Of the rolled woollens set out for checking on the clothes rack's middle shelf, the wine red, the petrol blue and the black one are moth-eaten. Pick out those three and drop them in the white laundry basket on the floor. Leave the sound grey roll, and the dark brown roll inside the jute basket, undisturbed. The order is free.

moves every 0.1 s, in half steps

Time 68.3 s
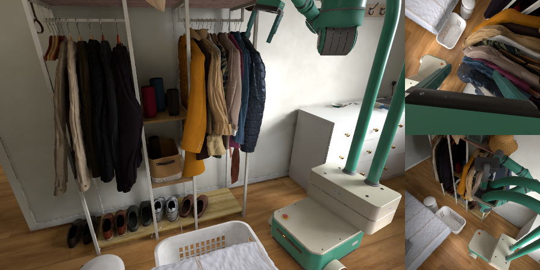C523 R568501552468595502437477574128e662479599

hold
R505494496501498502500
R512486490499494504500
R523474480499488511500
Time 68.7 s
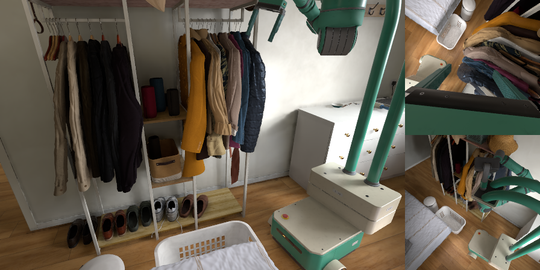C523 R570498551465594500435476572128e663480598

R534460469499482517468
R543452462499478523500
R547452461499474525500
R545458463499472525500
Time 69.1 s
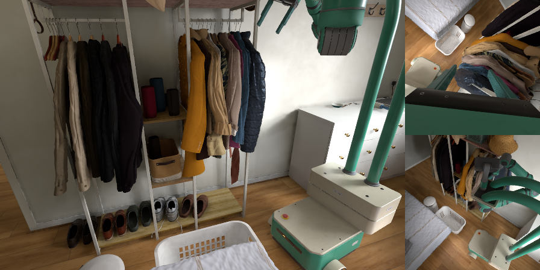C523 R579488543450586493429463560096e671487598

R542466466499470523500
R539474471499470523500
R536482474499470525500
R531494480501470525500e502586499
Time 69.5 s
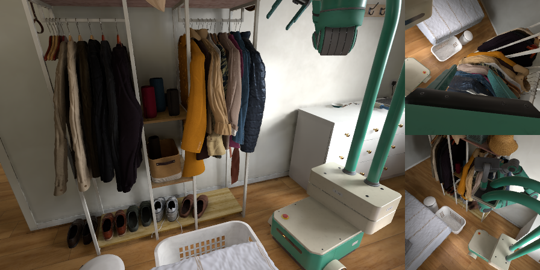C523 R588483537437575481426449544096e673502598

R527502485501470525500
R524510489501472525500
R519518494501472525500
R514528498504472526500
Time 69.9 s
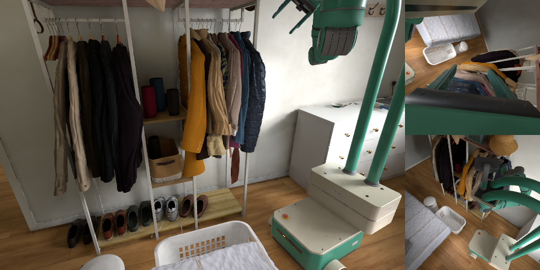C523 R593486535429562468430434528096e670524596

R509534503502474527500
R504542507502474527500
R499550511502476529500
R493556511501478531500e451646429
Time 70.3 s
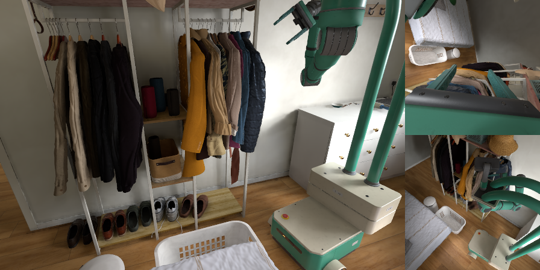C523 R593496537424546455443419515096e660554588

R488558510499482532500
R483564507497484532500e455638395
R478566503495486533500e456632377
R474568496493488533500e452620364
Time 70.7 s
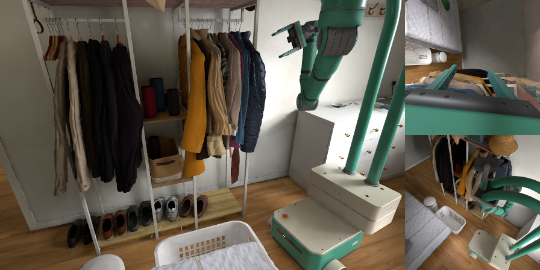C523 R589510538421524444464408512096e650585565

R469568487493490531500
R466568477492494530500
R462566466490496530500
R457564457488496529500
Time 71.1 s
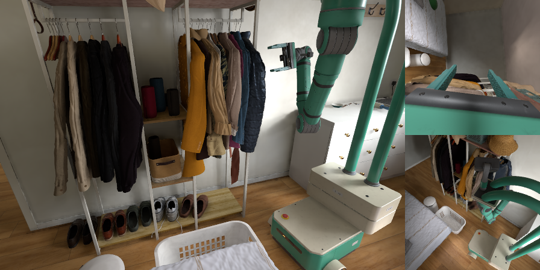C523 R581525532421500439486403518096e639605530

R451560448487496525500
R446556439486496523500
R437546431485498519500
R430538429481500514500e490494346
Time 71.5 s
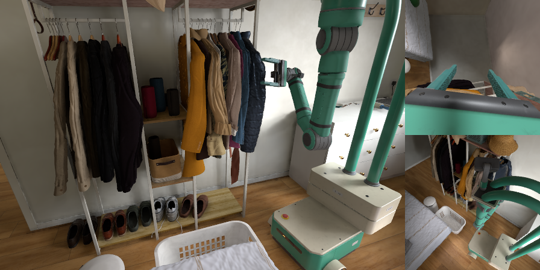C523 R569536518424479438503404529096e634611491

R423528432481500506500e494486370
R416520436479500500500e501482399
R407514443479500494500e507484429
R403512448479498487500e507488456
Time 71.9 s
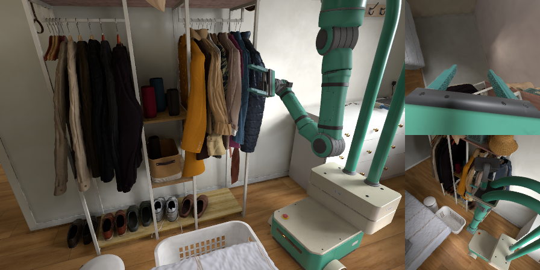C523 R550540505425470442502410544096e634608468

R398508454480498481500e506494479
R397506456478500477500e505498494
R395504459477498474500e501502510
R394504461475498472500e496506526
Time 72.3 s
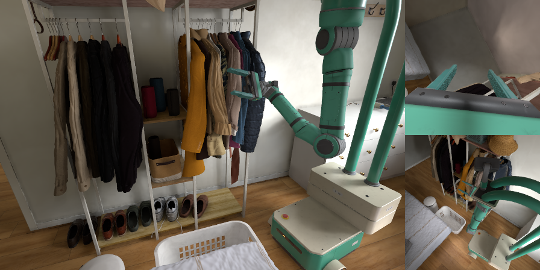C523 R527541495422473444486420558096e635607466

R393508466473498473500e492510536
R394512468473498473500e487510546
R393518470473498473500e482512558
R392522477471500475500e481510567
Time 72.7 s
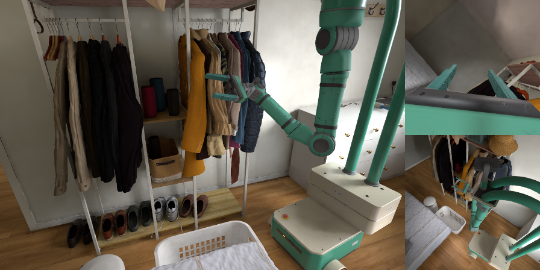C523 R504545487418477447471437572096e633609476

R392526481471500480500e478508572
R391530485468502485500
R393534491467504487500
R394538495467504489500
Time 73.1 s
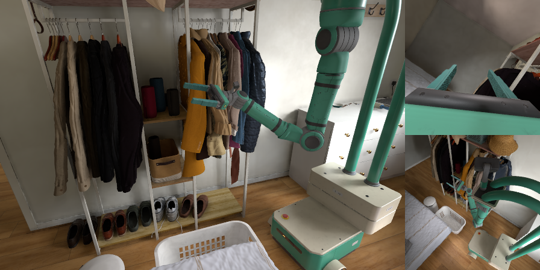C523 R481551483415475453465459584096e627611493

R394540501468506491500
R395540507467510493500
R408538514469512495500
R420534518474512496500
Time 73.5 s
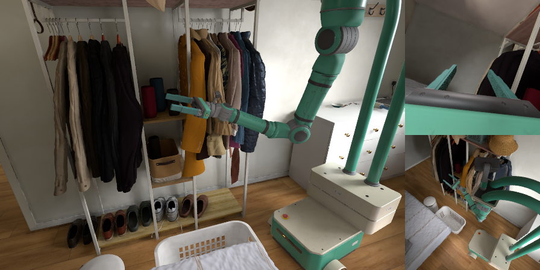C523 R461560483412469465469481593096e618608511

R429530522476512497500
R444524521480512498500
R456518520484512496500
R462514520484512496500
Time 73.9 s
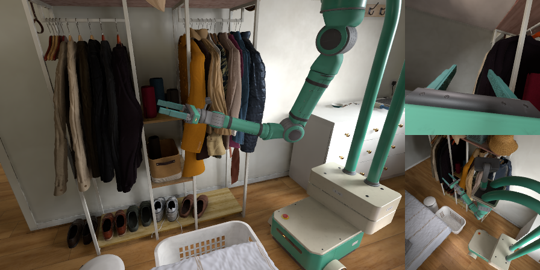C523 R450565487409467476477494597096e610607511

R464514519486510496500
R467516516486510496500
R470510520487512498500
R476512516488512495500
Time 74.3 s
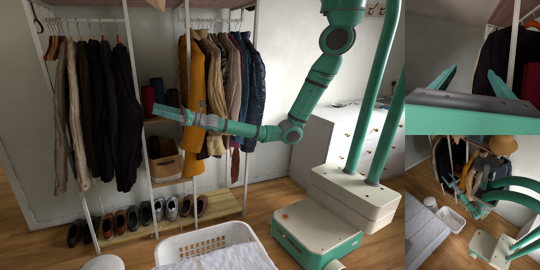C523 R443569490407467486484505599096e606606504

R479510519490512495500
R479508519488512495500
R482508518488512493500
R487506521489514493500
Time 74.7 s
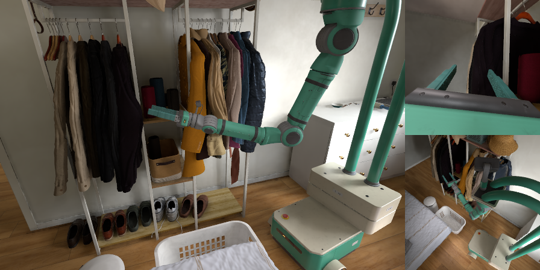C523 R439571494404471497493513599096e603606497

R489502524489514493500
R489504520489514491500
R492502530488518487500
R497502532485524484500
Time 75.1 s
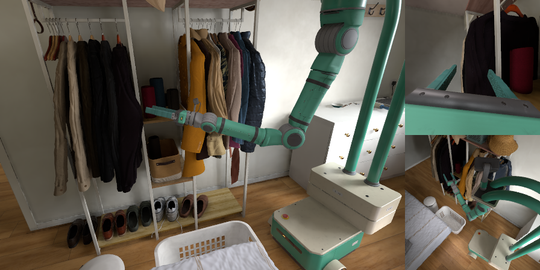C523 R437572499403479511506522597096e601605488

R503498539483528480500e491492457
R509498543485528477500e489494472
R515496550485530477500
R517498541485528477500
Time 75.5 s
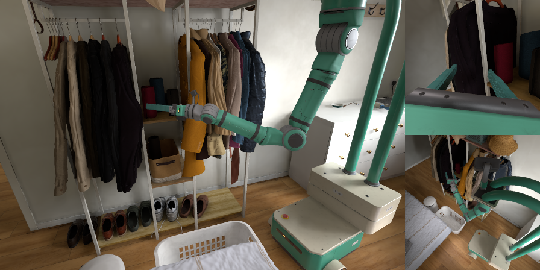C523 R439571508405497532530530591096e599604480

R519500542487530477500
R519502542489530476500
R522502539489530476500
R522502539489530476500
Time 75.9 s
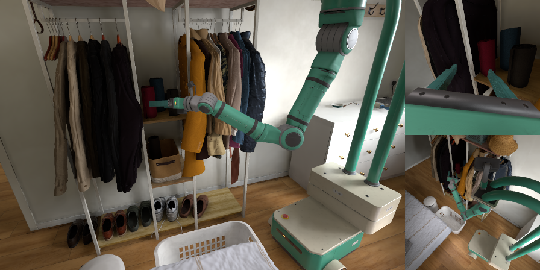C523 R444572517416516551553530579096e593600475

R524504537489530476500
R524506537489530476500
R525506534490530476500
R525506532491532478500
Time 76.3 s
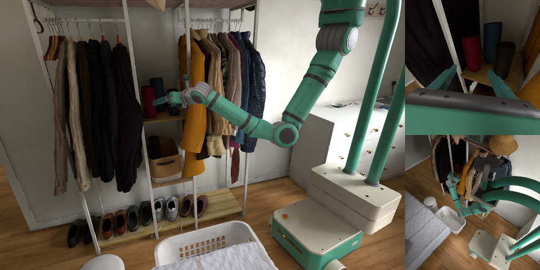C523 R449573525433534566574525563096e584594468

R523506528492532480500
R523506526492532480500
R522506523491532478500
R522506518490532480500
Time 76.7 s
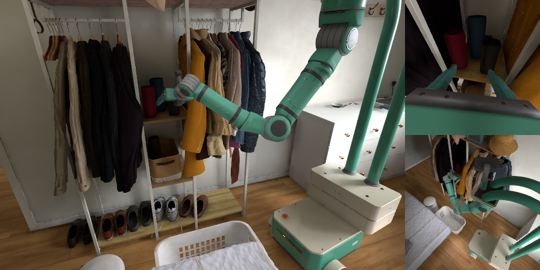C523 R454575530456547577590515542096e573585462

R520506517492532480500
R517504514492534481500e440438483
R512502507493532483500
R511502501493526485500
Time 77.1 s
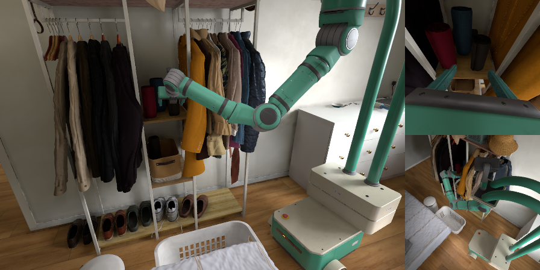C523 R458575533482556581598505519096e561572459

R509502501495520489500
R504500499498514492500
R502500499499508496500
R500498500
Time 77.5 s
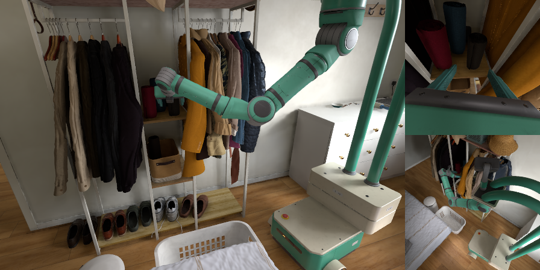C523 R459575533492558581600500509096e555565459

hold
hold
R501502502
R501502510
R501504523
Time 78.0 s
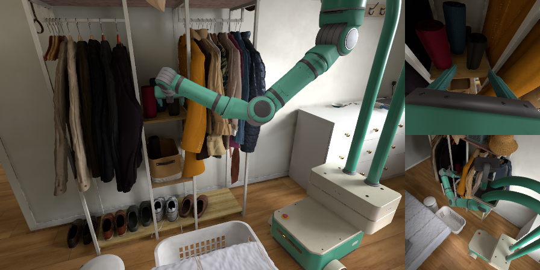C523 R459576533492558581600500510096e555566460

R501506546499502498500
R503508564
R501510571498502501500
R498510568
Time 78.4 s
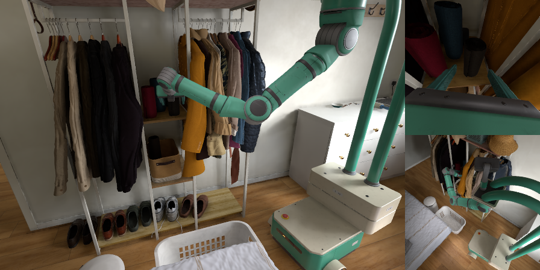C523 R459577546494558581600500508096e553566465

R497508564
R495506560e491496524
R496506554
R496506547500500500460
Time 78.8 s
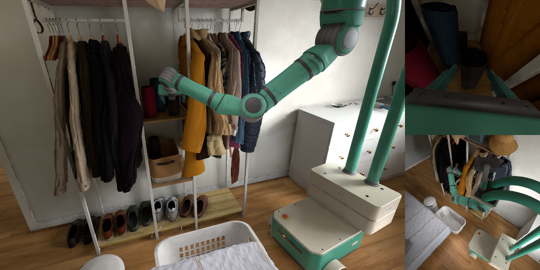C523 R458579559494559581600500508096e550565471

R496506535500500500460
R498504520500500500460
R500500506500498500460
R501500504500498500490
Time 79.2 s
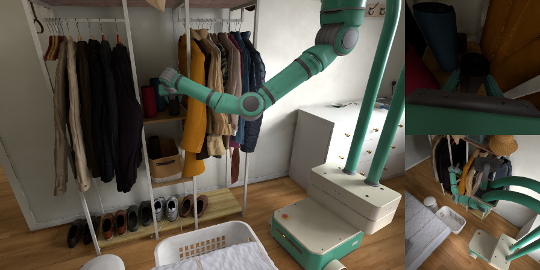C523 R458580564494559581600500508050e549565474

R501500502500500500490
R500500500500502500490
R500500500500500500490
R500500500502500499490
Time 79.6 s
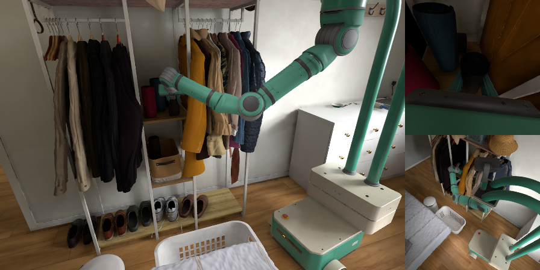C523 R458580564494559581600500508038e549565474

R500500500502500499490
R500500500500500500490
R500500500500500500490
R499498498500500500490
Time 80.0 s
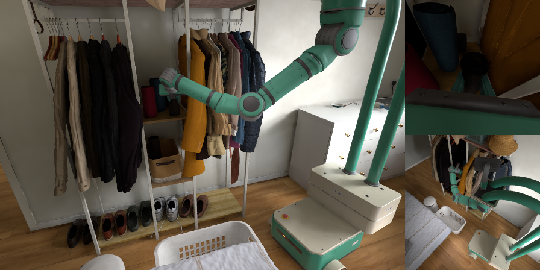C523 R458580564494558581600500508031e549565474

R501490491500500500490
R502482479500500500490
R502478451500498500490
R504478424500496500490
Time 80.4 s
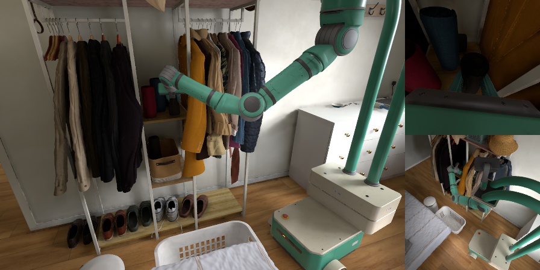C523 R458577559493559581600500509041e550565471

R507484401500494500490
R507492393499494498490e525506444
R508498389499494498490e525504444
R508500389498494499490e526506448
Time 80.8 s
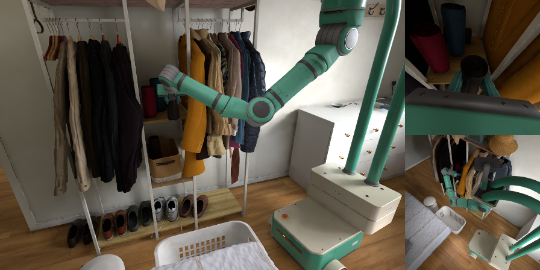C523 R459575536489559580599499514044e556567460

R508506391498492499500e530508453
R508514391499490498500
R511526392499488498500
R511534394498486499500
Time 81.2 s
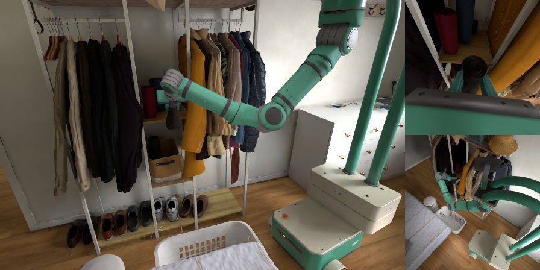C523 R462578512484559579598499521036e563570451

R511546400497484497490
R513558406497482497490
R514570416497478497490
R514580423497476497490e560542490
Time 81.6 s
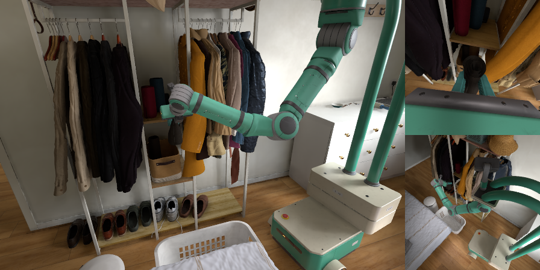C523 R464590492474561575594497535029e574578447

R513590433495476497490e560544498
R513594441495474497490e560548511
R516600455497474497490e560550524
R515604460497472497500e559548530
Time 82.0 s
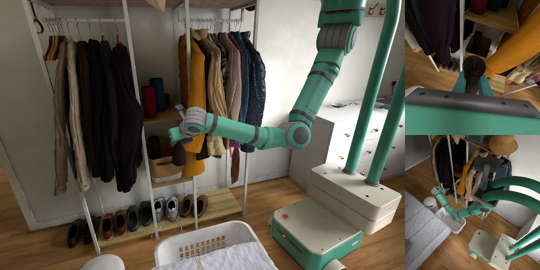C523 R468611479462563567585496552027e588588449

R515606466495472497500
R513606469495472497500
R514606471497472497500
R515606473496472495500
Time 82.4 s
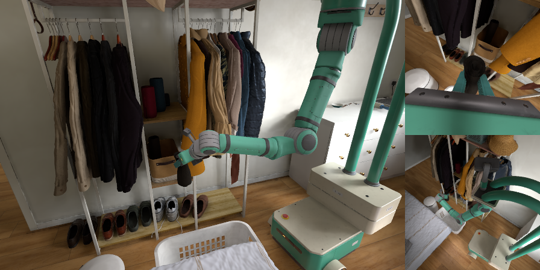C523 R471634472450565557573496568027e599597457

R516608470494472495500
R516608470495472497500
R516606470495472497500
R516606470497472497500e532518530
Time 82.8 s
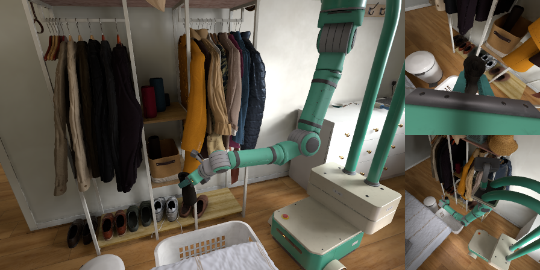C523 R474658466441568544557496582027e607603466

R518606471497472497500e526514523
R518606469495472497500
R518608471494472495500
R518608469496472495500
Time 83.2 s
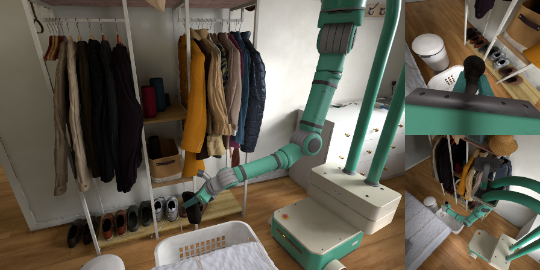C523 R478681460436571530539497592027e611606471

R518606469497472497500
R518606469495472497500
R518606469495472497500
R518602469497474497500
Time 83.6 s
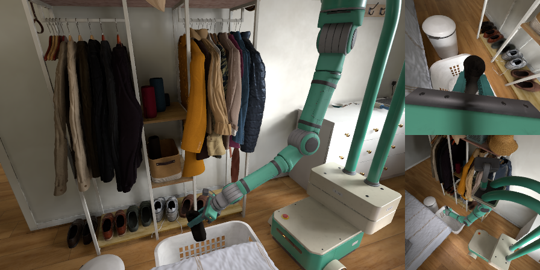C523 R482704453432572514519498598027e609605472

R517594474497476497500
R514578477497480497540
R509556483497486497540
R507534488497490497540
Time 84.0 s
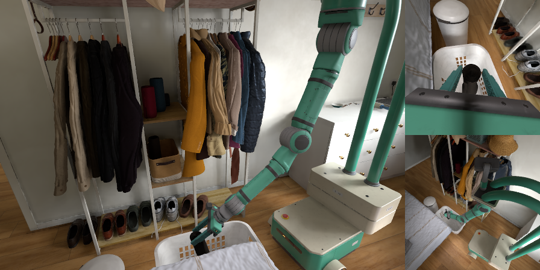C523 R485721448432574503505500600067e598601470

R505518494499494498536
hold
hold
hold
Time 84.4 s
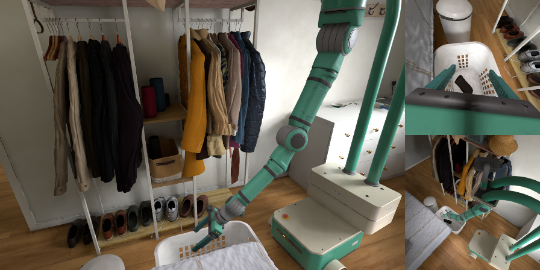C523 R485723447433574501502500600103e595600470

hold
hold
hold
hold
hold
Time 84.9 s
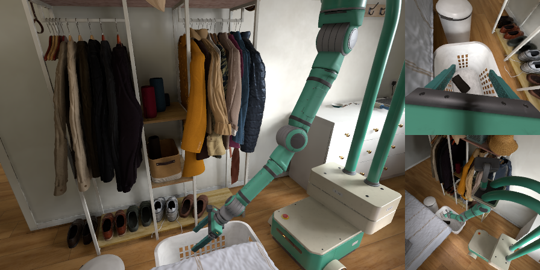C523 R485724447433574501502500600103e595600470

R497488505500502500500
R495472510501506502500
R491450519501508504500
R487426525501512504486e568526517
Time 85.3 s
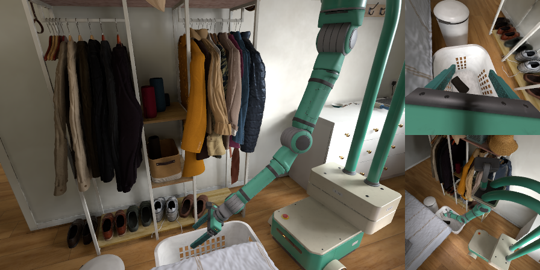C523 R484718450432573504506500600103e602603471

R486408529501514504500
R485398532504516505500
R483398534504516505500
R481396535502518506500
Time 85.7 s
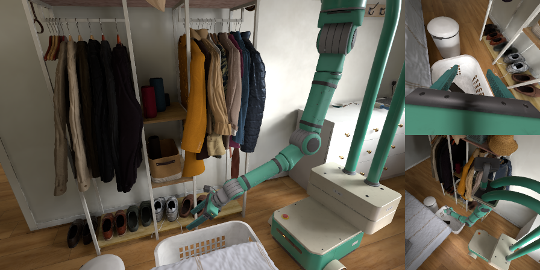C523 R481697456431571513517499599089e614607477

R482396537502518508500
R483396534504518507500
R483396534504518505500
R482396537502516506500
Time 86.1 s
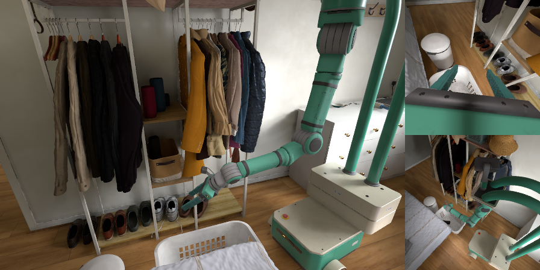C523 R477674464430568523529498596089e617608479

R482398537504516505500
R484398536504518507500
R483396534504518507500e489494478
R484396536504518505500
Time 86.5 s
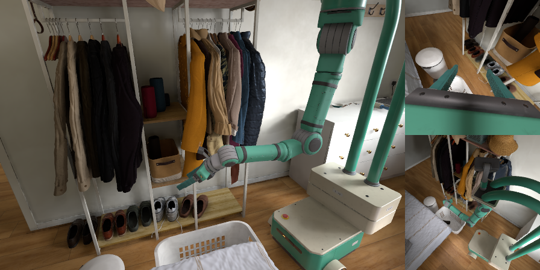C523 R474652472431564532541498591089e616608478

R483396532502516506500
R483396534504518505500
R483396534504518505500
R483396534504516505500
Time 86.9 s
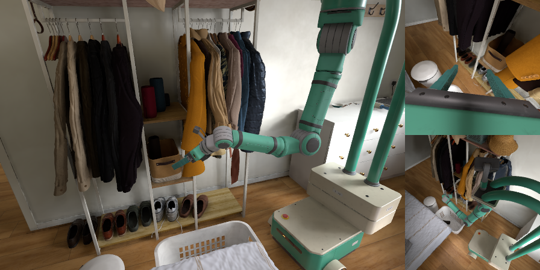C523 R470629479433562542552498586089e610605472

R484398536504516505500
R484398536504518505500e462478457
R483398539504516505500e457474457
R479402542504516505500e453472462
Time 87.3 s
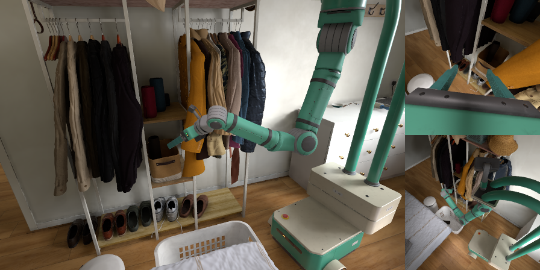C523 R467607487437558551561498579089e601601464

R475404549502516506500e448468468
R474408552502514506500e446466473
R471414561504512505500e444464480
R466420567503510503500e441462485
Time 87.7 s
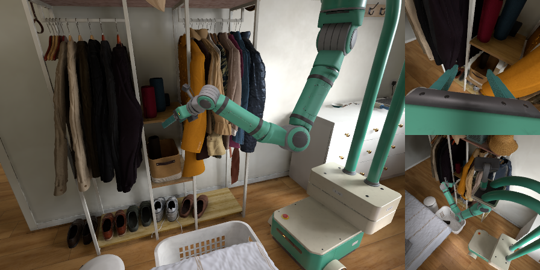C523 R461587498440555558569500572089e589593457

R462430572501508504500e438462494
R457440578e438462502
R454452583502502501500
R453464586
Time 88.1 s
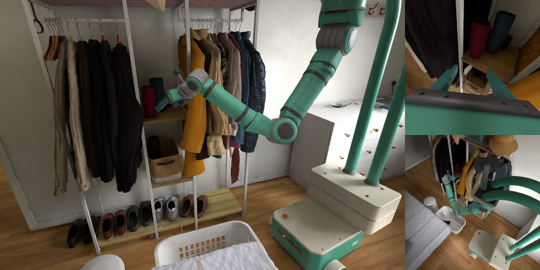C523 R452574515442554561572500569089e575585457

R457476578
R464486566500498500500
R474494546
R484500528500498500500
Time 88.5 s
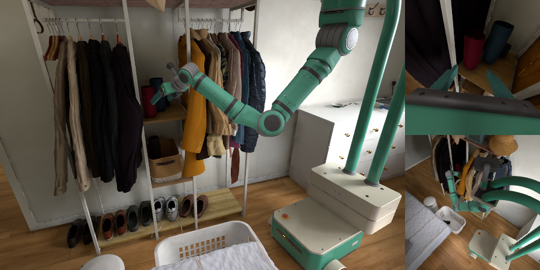C523 R444570530442555561572499569089e566579463

R491498513
hold
hold
hold
R494500506501496502500e500500500
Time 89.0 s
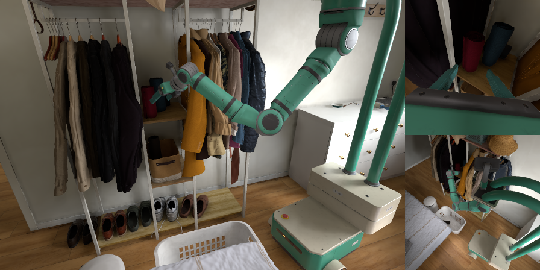C523 R443570531442554560572500570089e565579464

R482502516501492502500e496500507
R468502531501488504500e487498521
R455502543501484504500e480494531
R450502547501486504500e474490539
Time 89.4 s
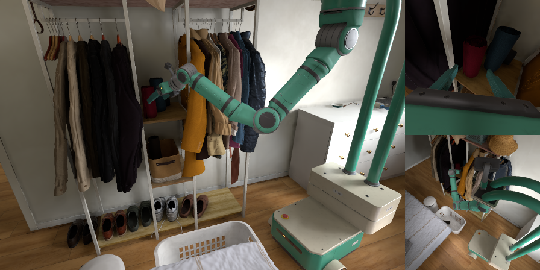C523 R437570538436553556566500576089e563578468

R448504543e472488551
R450504541
R453504539
R458502534
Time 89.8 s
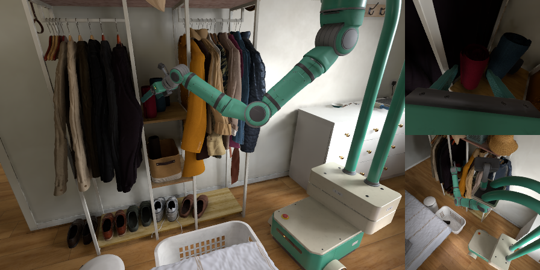C523 R427571546434552554564501577089e556574476

R463502530501498502460
R473502521501498502460
R483502512500500500460
R493502504500500500490
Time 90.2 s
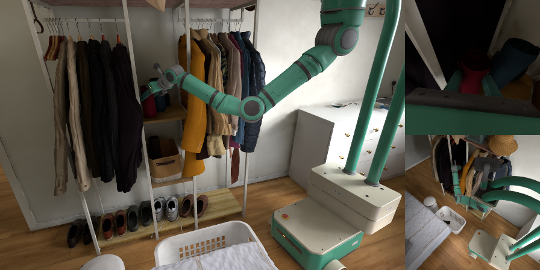C523 R420572551433552554563501578051e552570480

R499500502500500500490
R500500500500500500490
R500500500500500500490
R500500500500500500490
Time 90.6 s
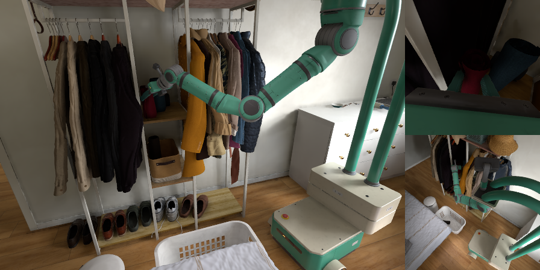C523 R419572552433552554563501578042e551569480

R500500500500500500490
R500500500500500500490
R500500500500500500490
R500500500500500500490
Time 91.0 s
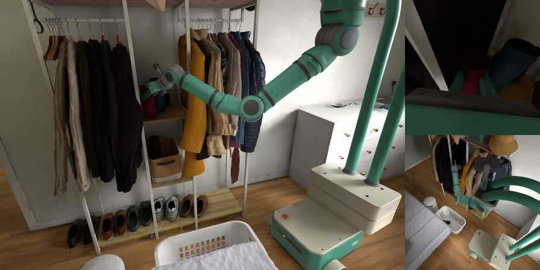C523 R420572552433552554563501578036e551569480

R500498500500500500490
R506490494500500500490
R514482485500500500490
R533476465500498500490
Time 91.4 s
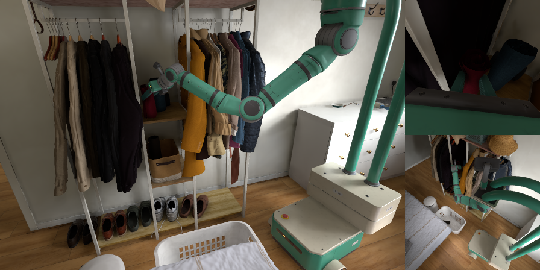C523 R421570550433552554563501578033e552570479

R552478444500498500490e534530462
R564484424e549540454
R570494416499500498500e555544456
R574498414499498498500e557544462
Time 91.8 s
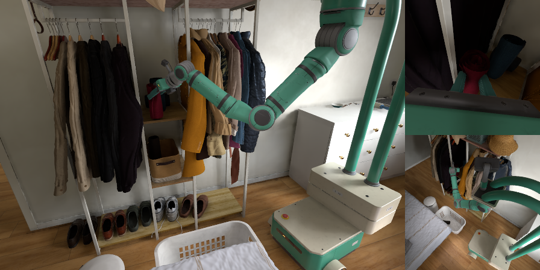C523 R434567535432552553562501579032e562578471

R574500414e558540465
R572502415501498498500e560538469
R572506413501496498500e561536473
R572514415499496496500
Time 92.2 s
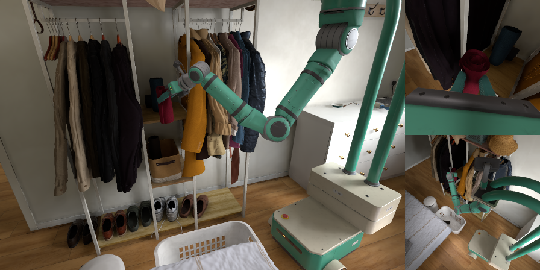C523 R450567517432552551560500580032e575587464

R572524415499496496500
R569536418499496496500
R568548421499494496500
R563560426498492494500
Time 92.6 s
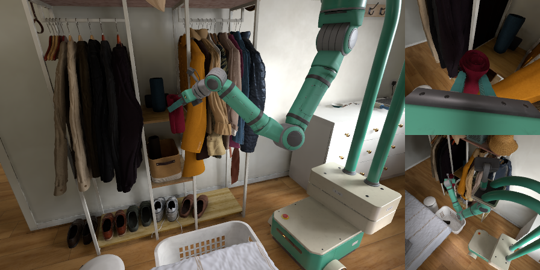C523 R465575499431554548557499583032e591596464

R557570432498492494500
R551582440498490494500
R546590446499490496500
R538596455496490495500
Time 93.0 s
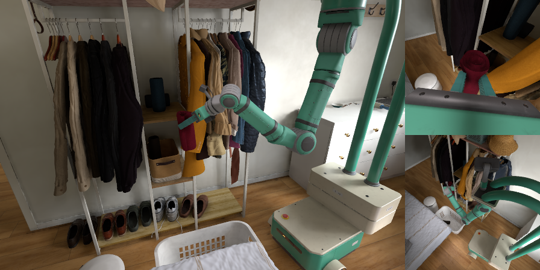C523 R477592486429556543551498586032e607605472

R534602460496488495500
R529606470498488494500
R523608474498488494500
R522608476498490494500
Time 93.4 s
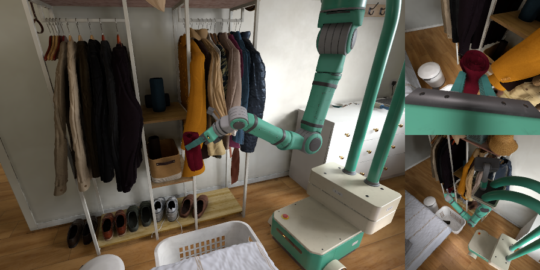C523 R483615479428560536543498590032e619609483

R522608476498488494500
R520608477498488494500
R520610477496488495500
R520608477496488495500
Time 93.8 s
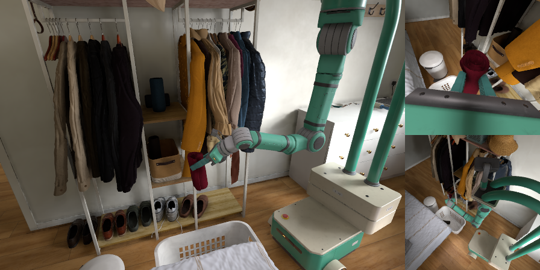C523 R487639474428563529536497593032e626611491

R520608477498488494500
R520608477498488494500
R522608476498488494500
R523608478496488495500
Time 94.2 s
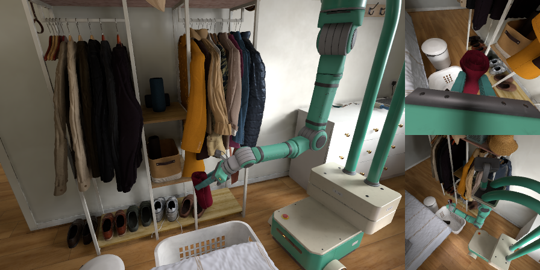C523 R492663469428566522527497596032e630611495

R520608477496490495500
R521608479498490494500
R522608476498488494500
R523608478498488494500
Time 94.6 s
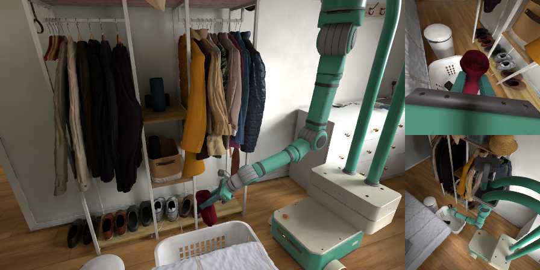C523 R496686464429569516520498598032e630611495

R520608477496488495500
R522608476496488495500
R523608478498488494500
R521606479498488494500
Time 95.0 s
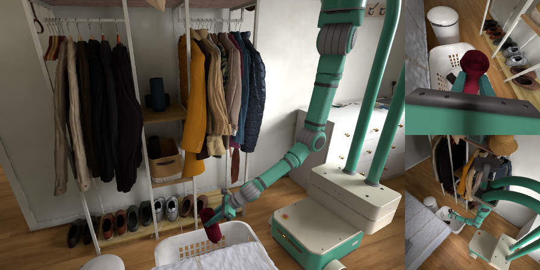C523 R501710460430571509511499599032e626610490

R521604479498490494500
R519590481499492496500e451488448
R516574485499492496540
R515558487499494496540
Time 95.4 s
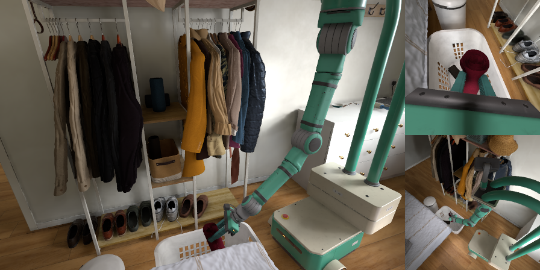C523 R505730456432573503504500600040e615608480

R508540493499496496540
R505524494499496498533
R501510498
hold
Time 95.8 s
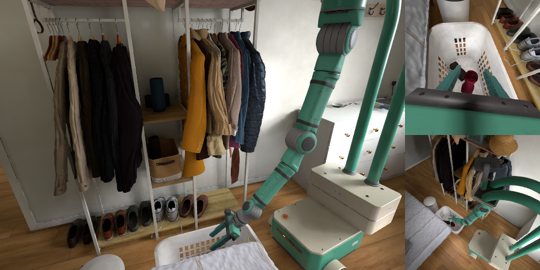C523 R506736454433574501501500600072e608606476

hold
hold
hold
hold
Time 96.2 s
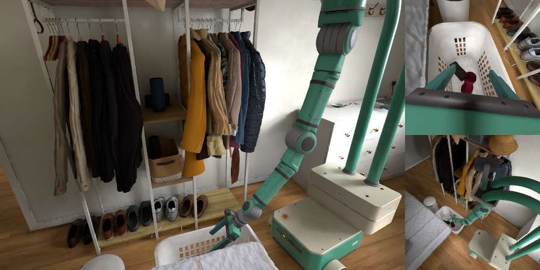C523 R506736454433574501501500600103e608606476

hold
hold
hold
R495488504500504500500
R490472507502508501500
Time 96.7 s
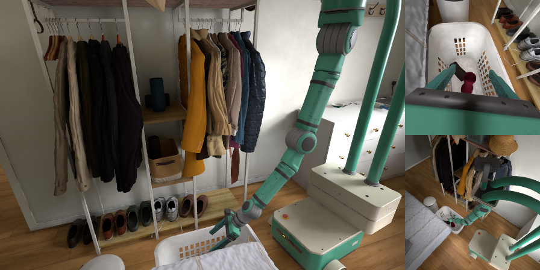C523 R506735455433574502503500600103e609606476

R487454512502510501500
R482438516502514501503
R477422522503518503500
R474406523504520505500
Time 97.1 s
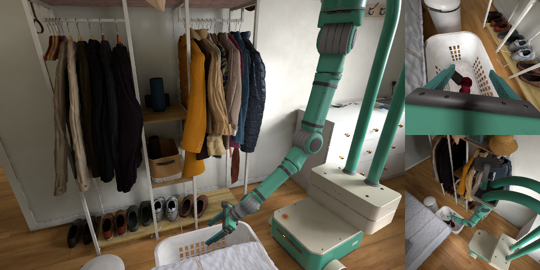C523 R502722458432573510513498599106e619609481

R472398525504522505500
R470396524502524506500
R468396526504524505500
R469396528504524505500
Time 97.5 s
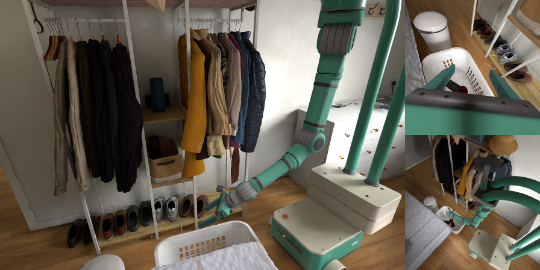C523 R496700463433570523529497596106e623610486

R469396528504524505500
R469396528504524505500
R471396528506524505500
R471396528506524505500
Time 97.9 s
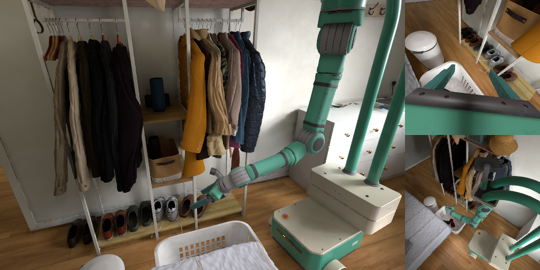C523 R489677469436568536545496589106e621609484

R470396526504524505500
R470396526504524505500
R470396526506524505500
R470396526506524505500e461482449
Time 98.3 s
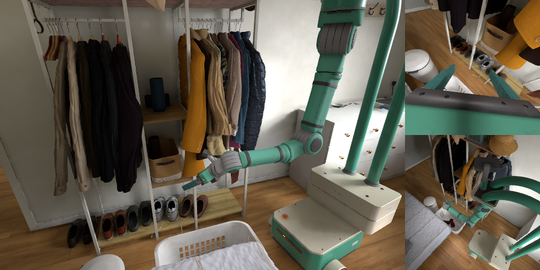C523 R483654475441565548560495580106e615607476

R472396525504526505500e460480445
R474396523504524505500
R473396527506524505500
R472396525506524505500
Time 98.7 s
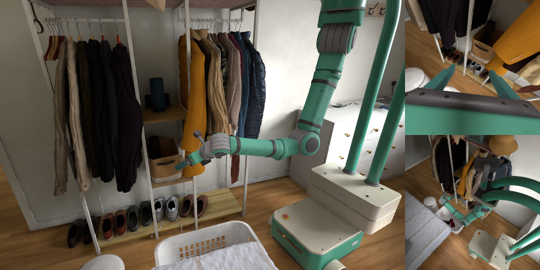C523 R477632480449562560574496567106e605602466

R472396525504524505500
R474396525504524505500
R472396525506524505500e440454454
R473396527506522505500e437450457
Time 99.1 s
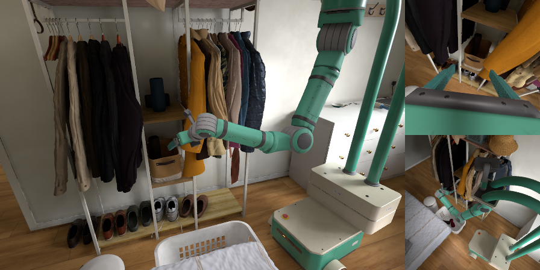C523 R472612485457559569584497555106e592594456

R471400534504522505500e435448466
R471404540504520505500
R467408548503518503500
R465412555503518503500
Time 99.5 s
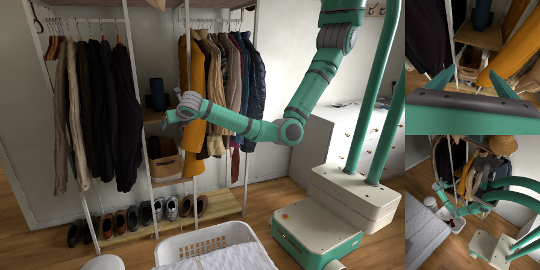C523 R465588494468556577592498539106e578582450

R463418564503516503500
R463426572503512503500
R462438581503510503500
R461446585
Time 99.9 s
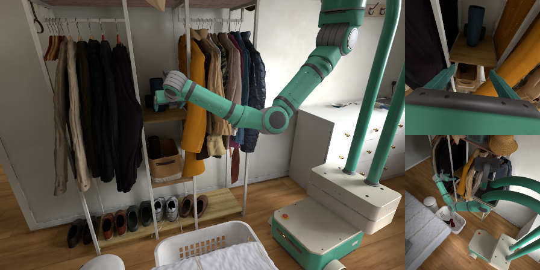C523 R457572510475554581596500529106e563571452

R461456590501504502500e452464527
R462466595e456466532
R461476598500498500500e460474540
R462484600500496500500e466478546
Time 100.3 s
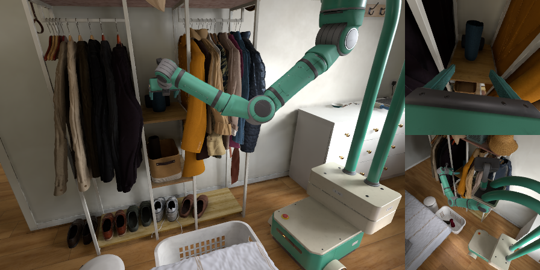C523 R448564530477554581596500528106e553564460

R466492592500494500500
R471496582500494500500
R479500561
R486500538500496500500
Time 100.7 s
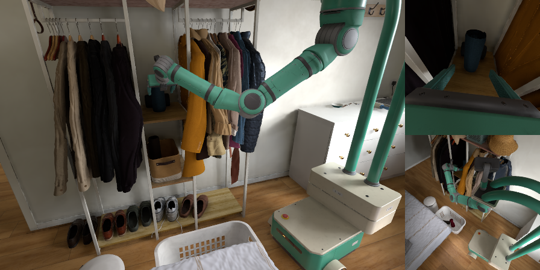C523 R442563548475554580595499530106e547560469

R491500519
hold
hold
hold
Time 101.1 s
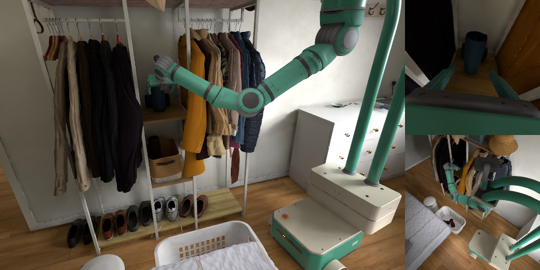C523 R441563551474554580595499532106e547560471

hold
R497500509
R492502521500502500500
R486504542
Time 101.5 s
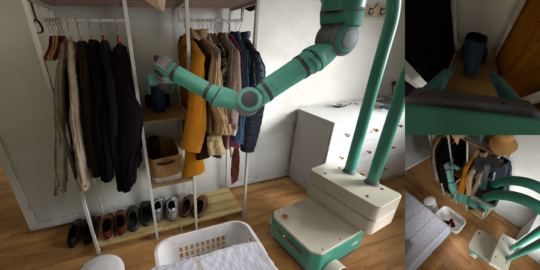C523 R439563554474554580595499531106e546559472

R480506558501504502500
R478508572
R476506572e476470543
R479506569498502501500
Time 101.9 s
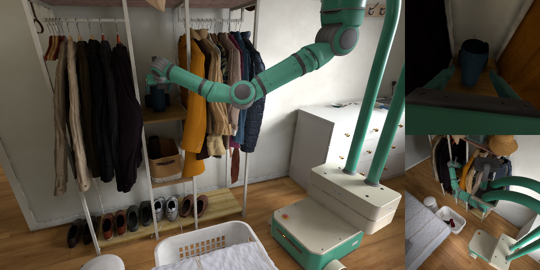C523 R435565569476554581596500529106e541554481

R481506560
R483506553
R486504544500498500460
R490502530500498500460
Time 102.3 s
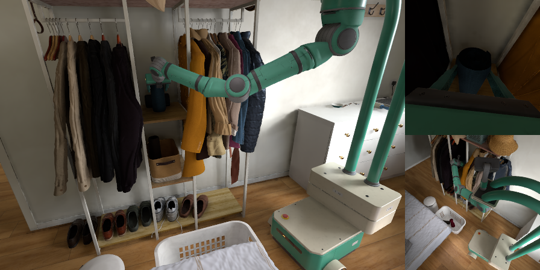C523 R431566580476554581596500528073e537549489

R493500519501498502460
R496500507501500502490
R501502502500500500490
R500500500500500500490
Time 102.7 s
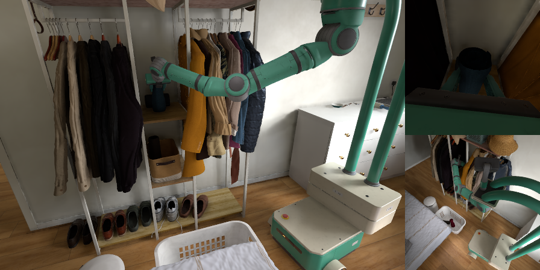C523 R431566581476554581596500529050e537548491

R501500502500500500490
R500500500500500500490
R500500500500500500490
R500500500500500500490
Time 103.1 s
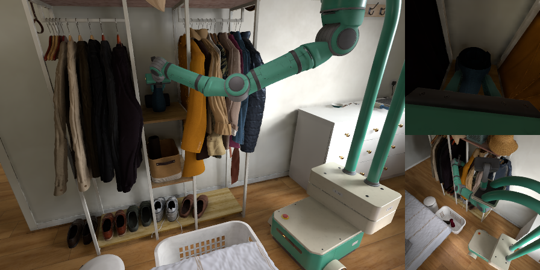C523 R431566581476554580596500529048e537548491

R500500500500500500490
R500500500500500500490
R500500500502500499490
R500500500502500499490
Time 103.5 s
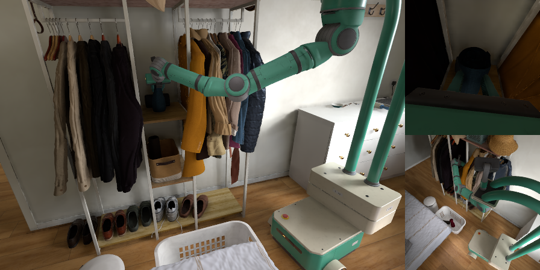C523 R431566581476554581596500529040e537548491

R500500500500500500490
R500500500500500500490
R501496498500500500490
R503488489500500500490
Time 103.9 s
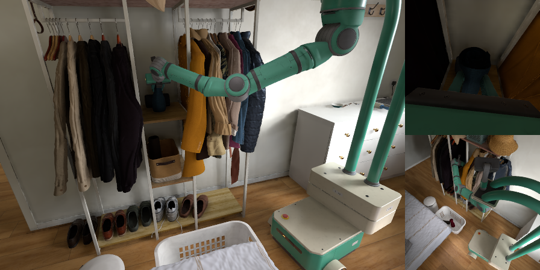C523 R431566581476554581596500529038e537548491

R508480472
R516476443500498500500
R523478418e520526435
R528488399500498500500
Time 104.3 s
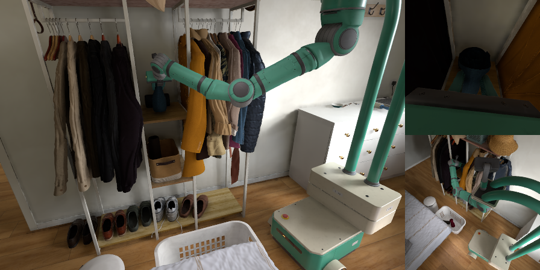C523 R435562567474554580595501531038e540552482

R530494394499496498500
R532498392501496498500
R531498390500496500500
R531498390499496498500e538526438
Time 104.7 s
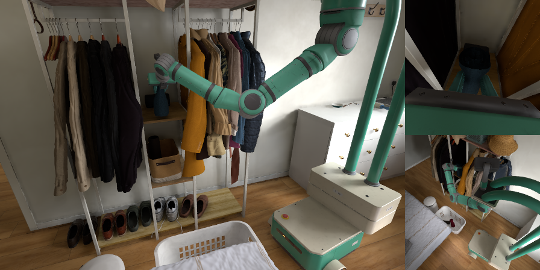C523 R442561544471554579594500534037e548561468

R534502393499496498500e538524440
R534508393499496498500e542528445
R537516397499494498500e546532452
R540524398499492498500e552536457
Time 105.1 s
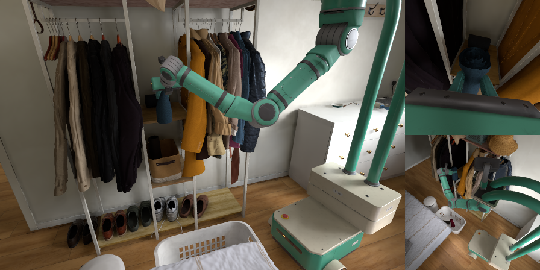C523 R450564521468555577592500539037e557567456

R541534402499490498500
R543546407499488498500
R546558417499486498500
R546568425499486498500
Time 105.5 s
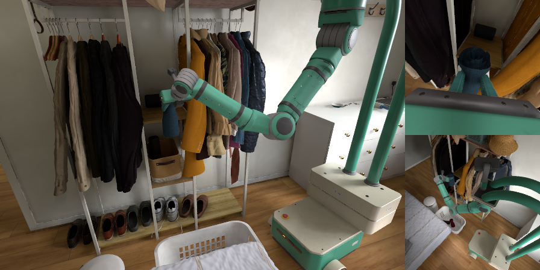C523 R458573503462555574588499547037e571578451

R545576436497484497500
R546584446497484497500
R547592454497482497500e580558522
R545596463499482496500e581558532
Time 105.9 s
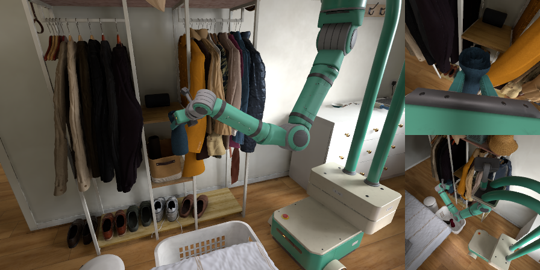C523 R469594490452557567581498559037e589591454

R544598472499482498500e579554545
R544602478498482499500e577552554
R542602481497480497500
R542600481497480497500
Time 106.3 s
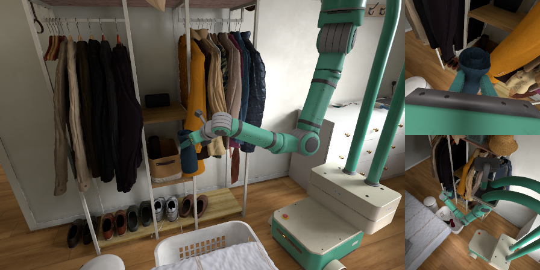C523 R479616485444559559571498570037e606603465

R542602481497482497500
R542602481499482496500
R542602481499480496500
R544602480497480497500
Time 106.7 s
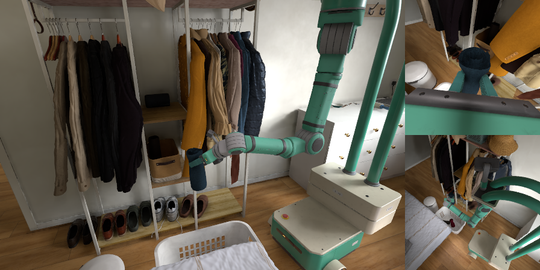C523 R487635481438560551562497578037e619609481

R544602480497482497500
R542602481498482499500
R542602481498480499500
R544602480497480497500
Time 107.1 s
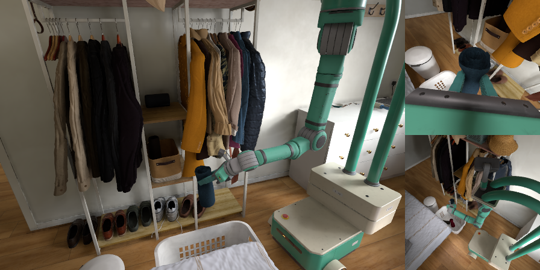C523 R497661477432562540549498587037e629611494

R544602480499480496500
R544602480499480496500
R544602480497480497500
R544600480497480497500
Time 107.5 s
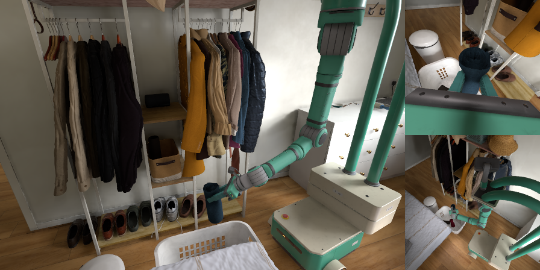C523 R507683473428563529536498593037e635611503

R546602480497480497500
R546602480497482497500e502498520
R546602480497482497500
R544600478499480498500
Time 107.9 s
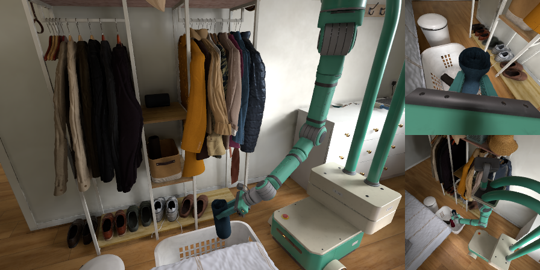C523 R517705468426565518522499597037e636610507

R544600480499480498500
R544600480497480497500
R545596482497482497500
R539586484499484496500
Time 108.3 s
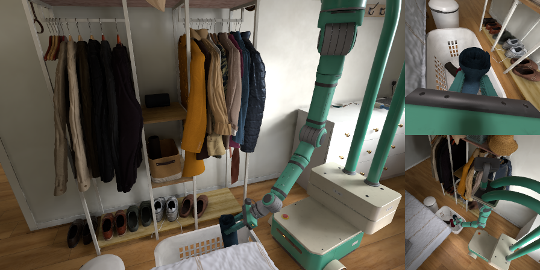C523 R526727464425566507508499600037e634611502

R531570484499486496540
R522548489499490496540
R515528495499496498540
R506512498500498500527
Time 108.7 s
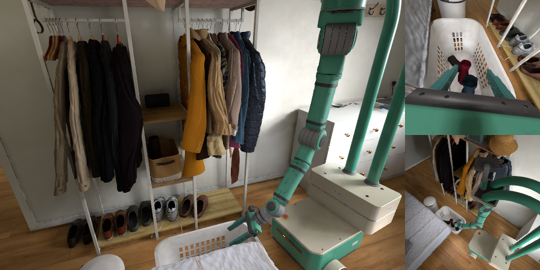C523 R530736462425567502502500600102e631611496

hold
hold
R500500500
hold
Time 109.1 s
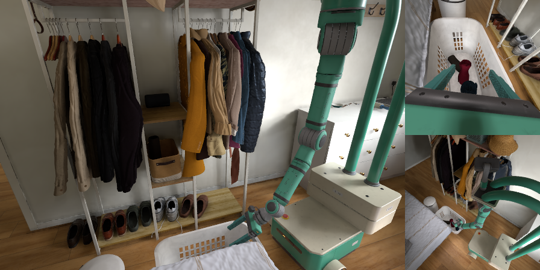C523 R530736462425567502502500600104e631611495

hold
R496488499
R489470497
R480446496
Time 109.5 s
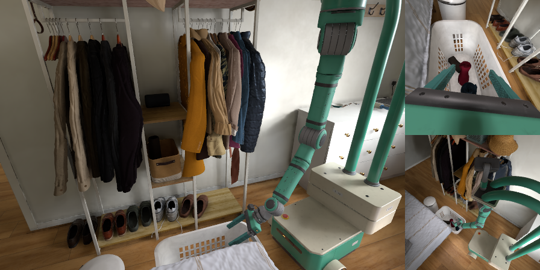C523 R529732462425567502502500600104e632611498

R470422492
R467406489
R465400488
R465408490500500500500
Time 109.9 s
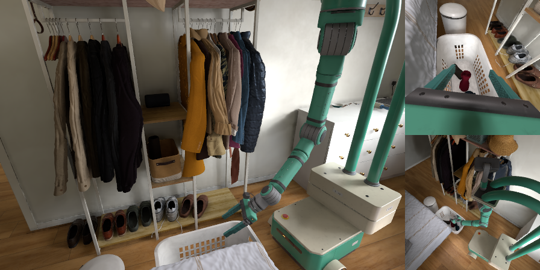C523 R522712459426567501502500600104e637610508

R469422493
R477444494
R487466498
R493484498
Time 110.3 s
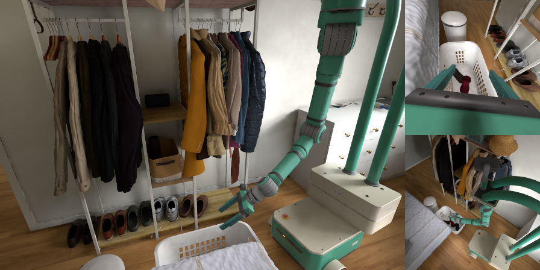C523 R518701458426567502502500600104e638610512

hold
hold
hold
hold
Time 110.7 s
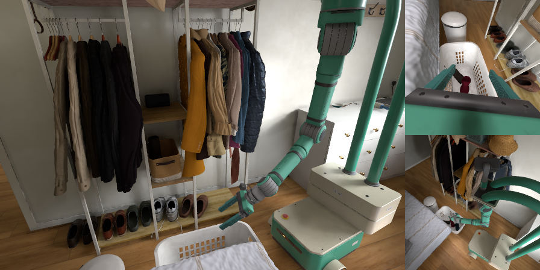C523 R518701458426567502502500600104e638610512

hold
hold
hold
hold
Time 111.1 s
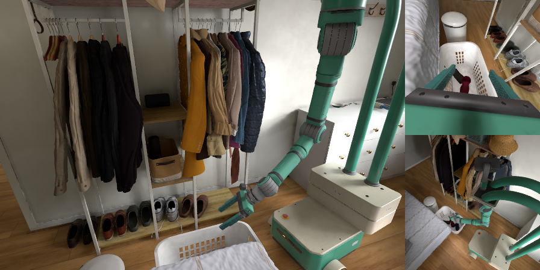C523 R518701458426567502502500600104e638610511

done
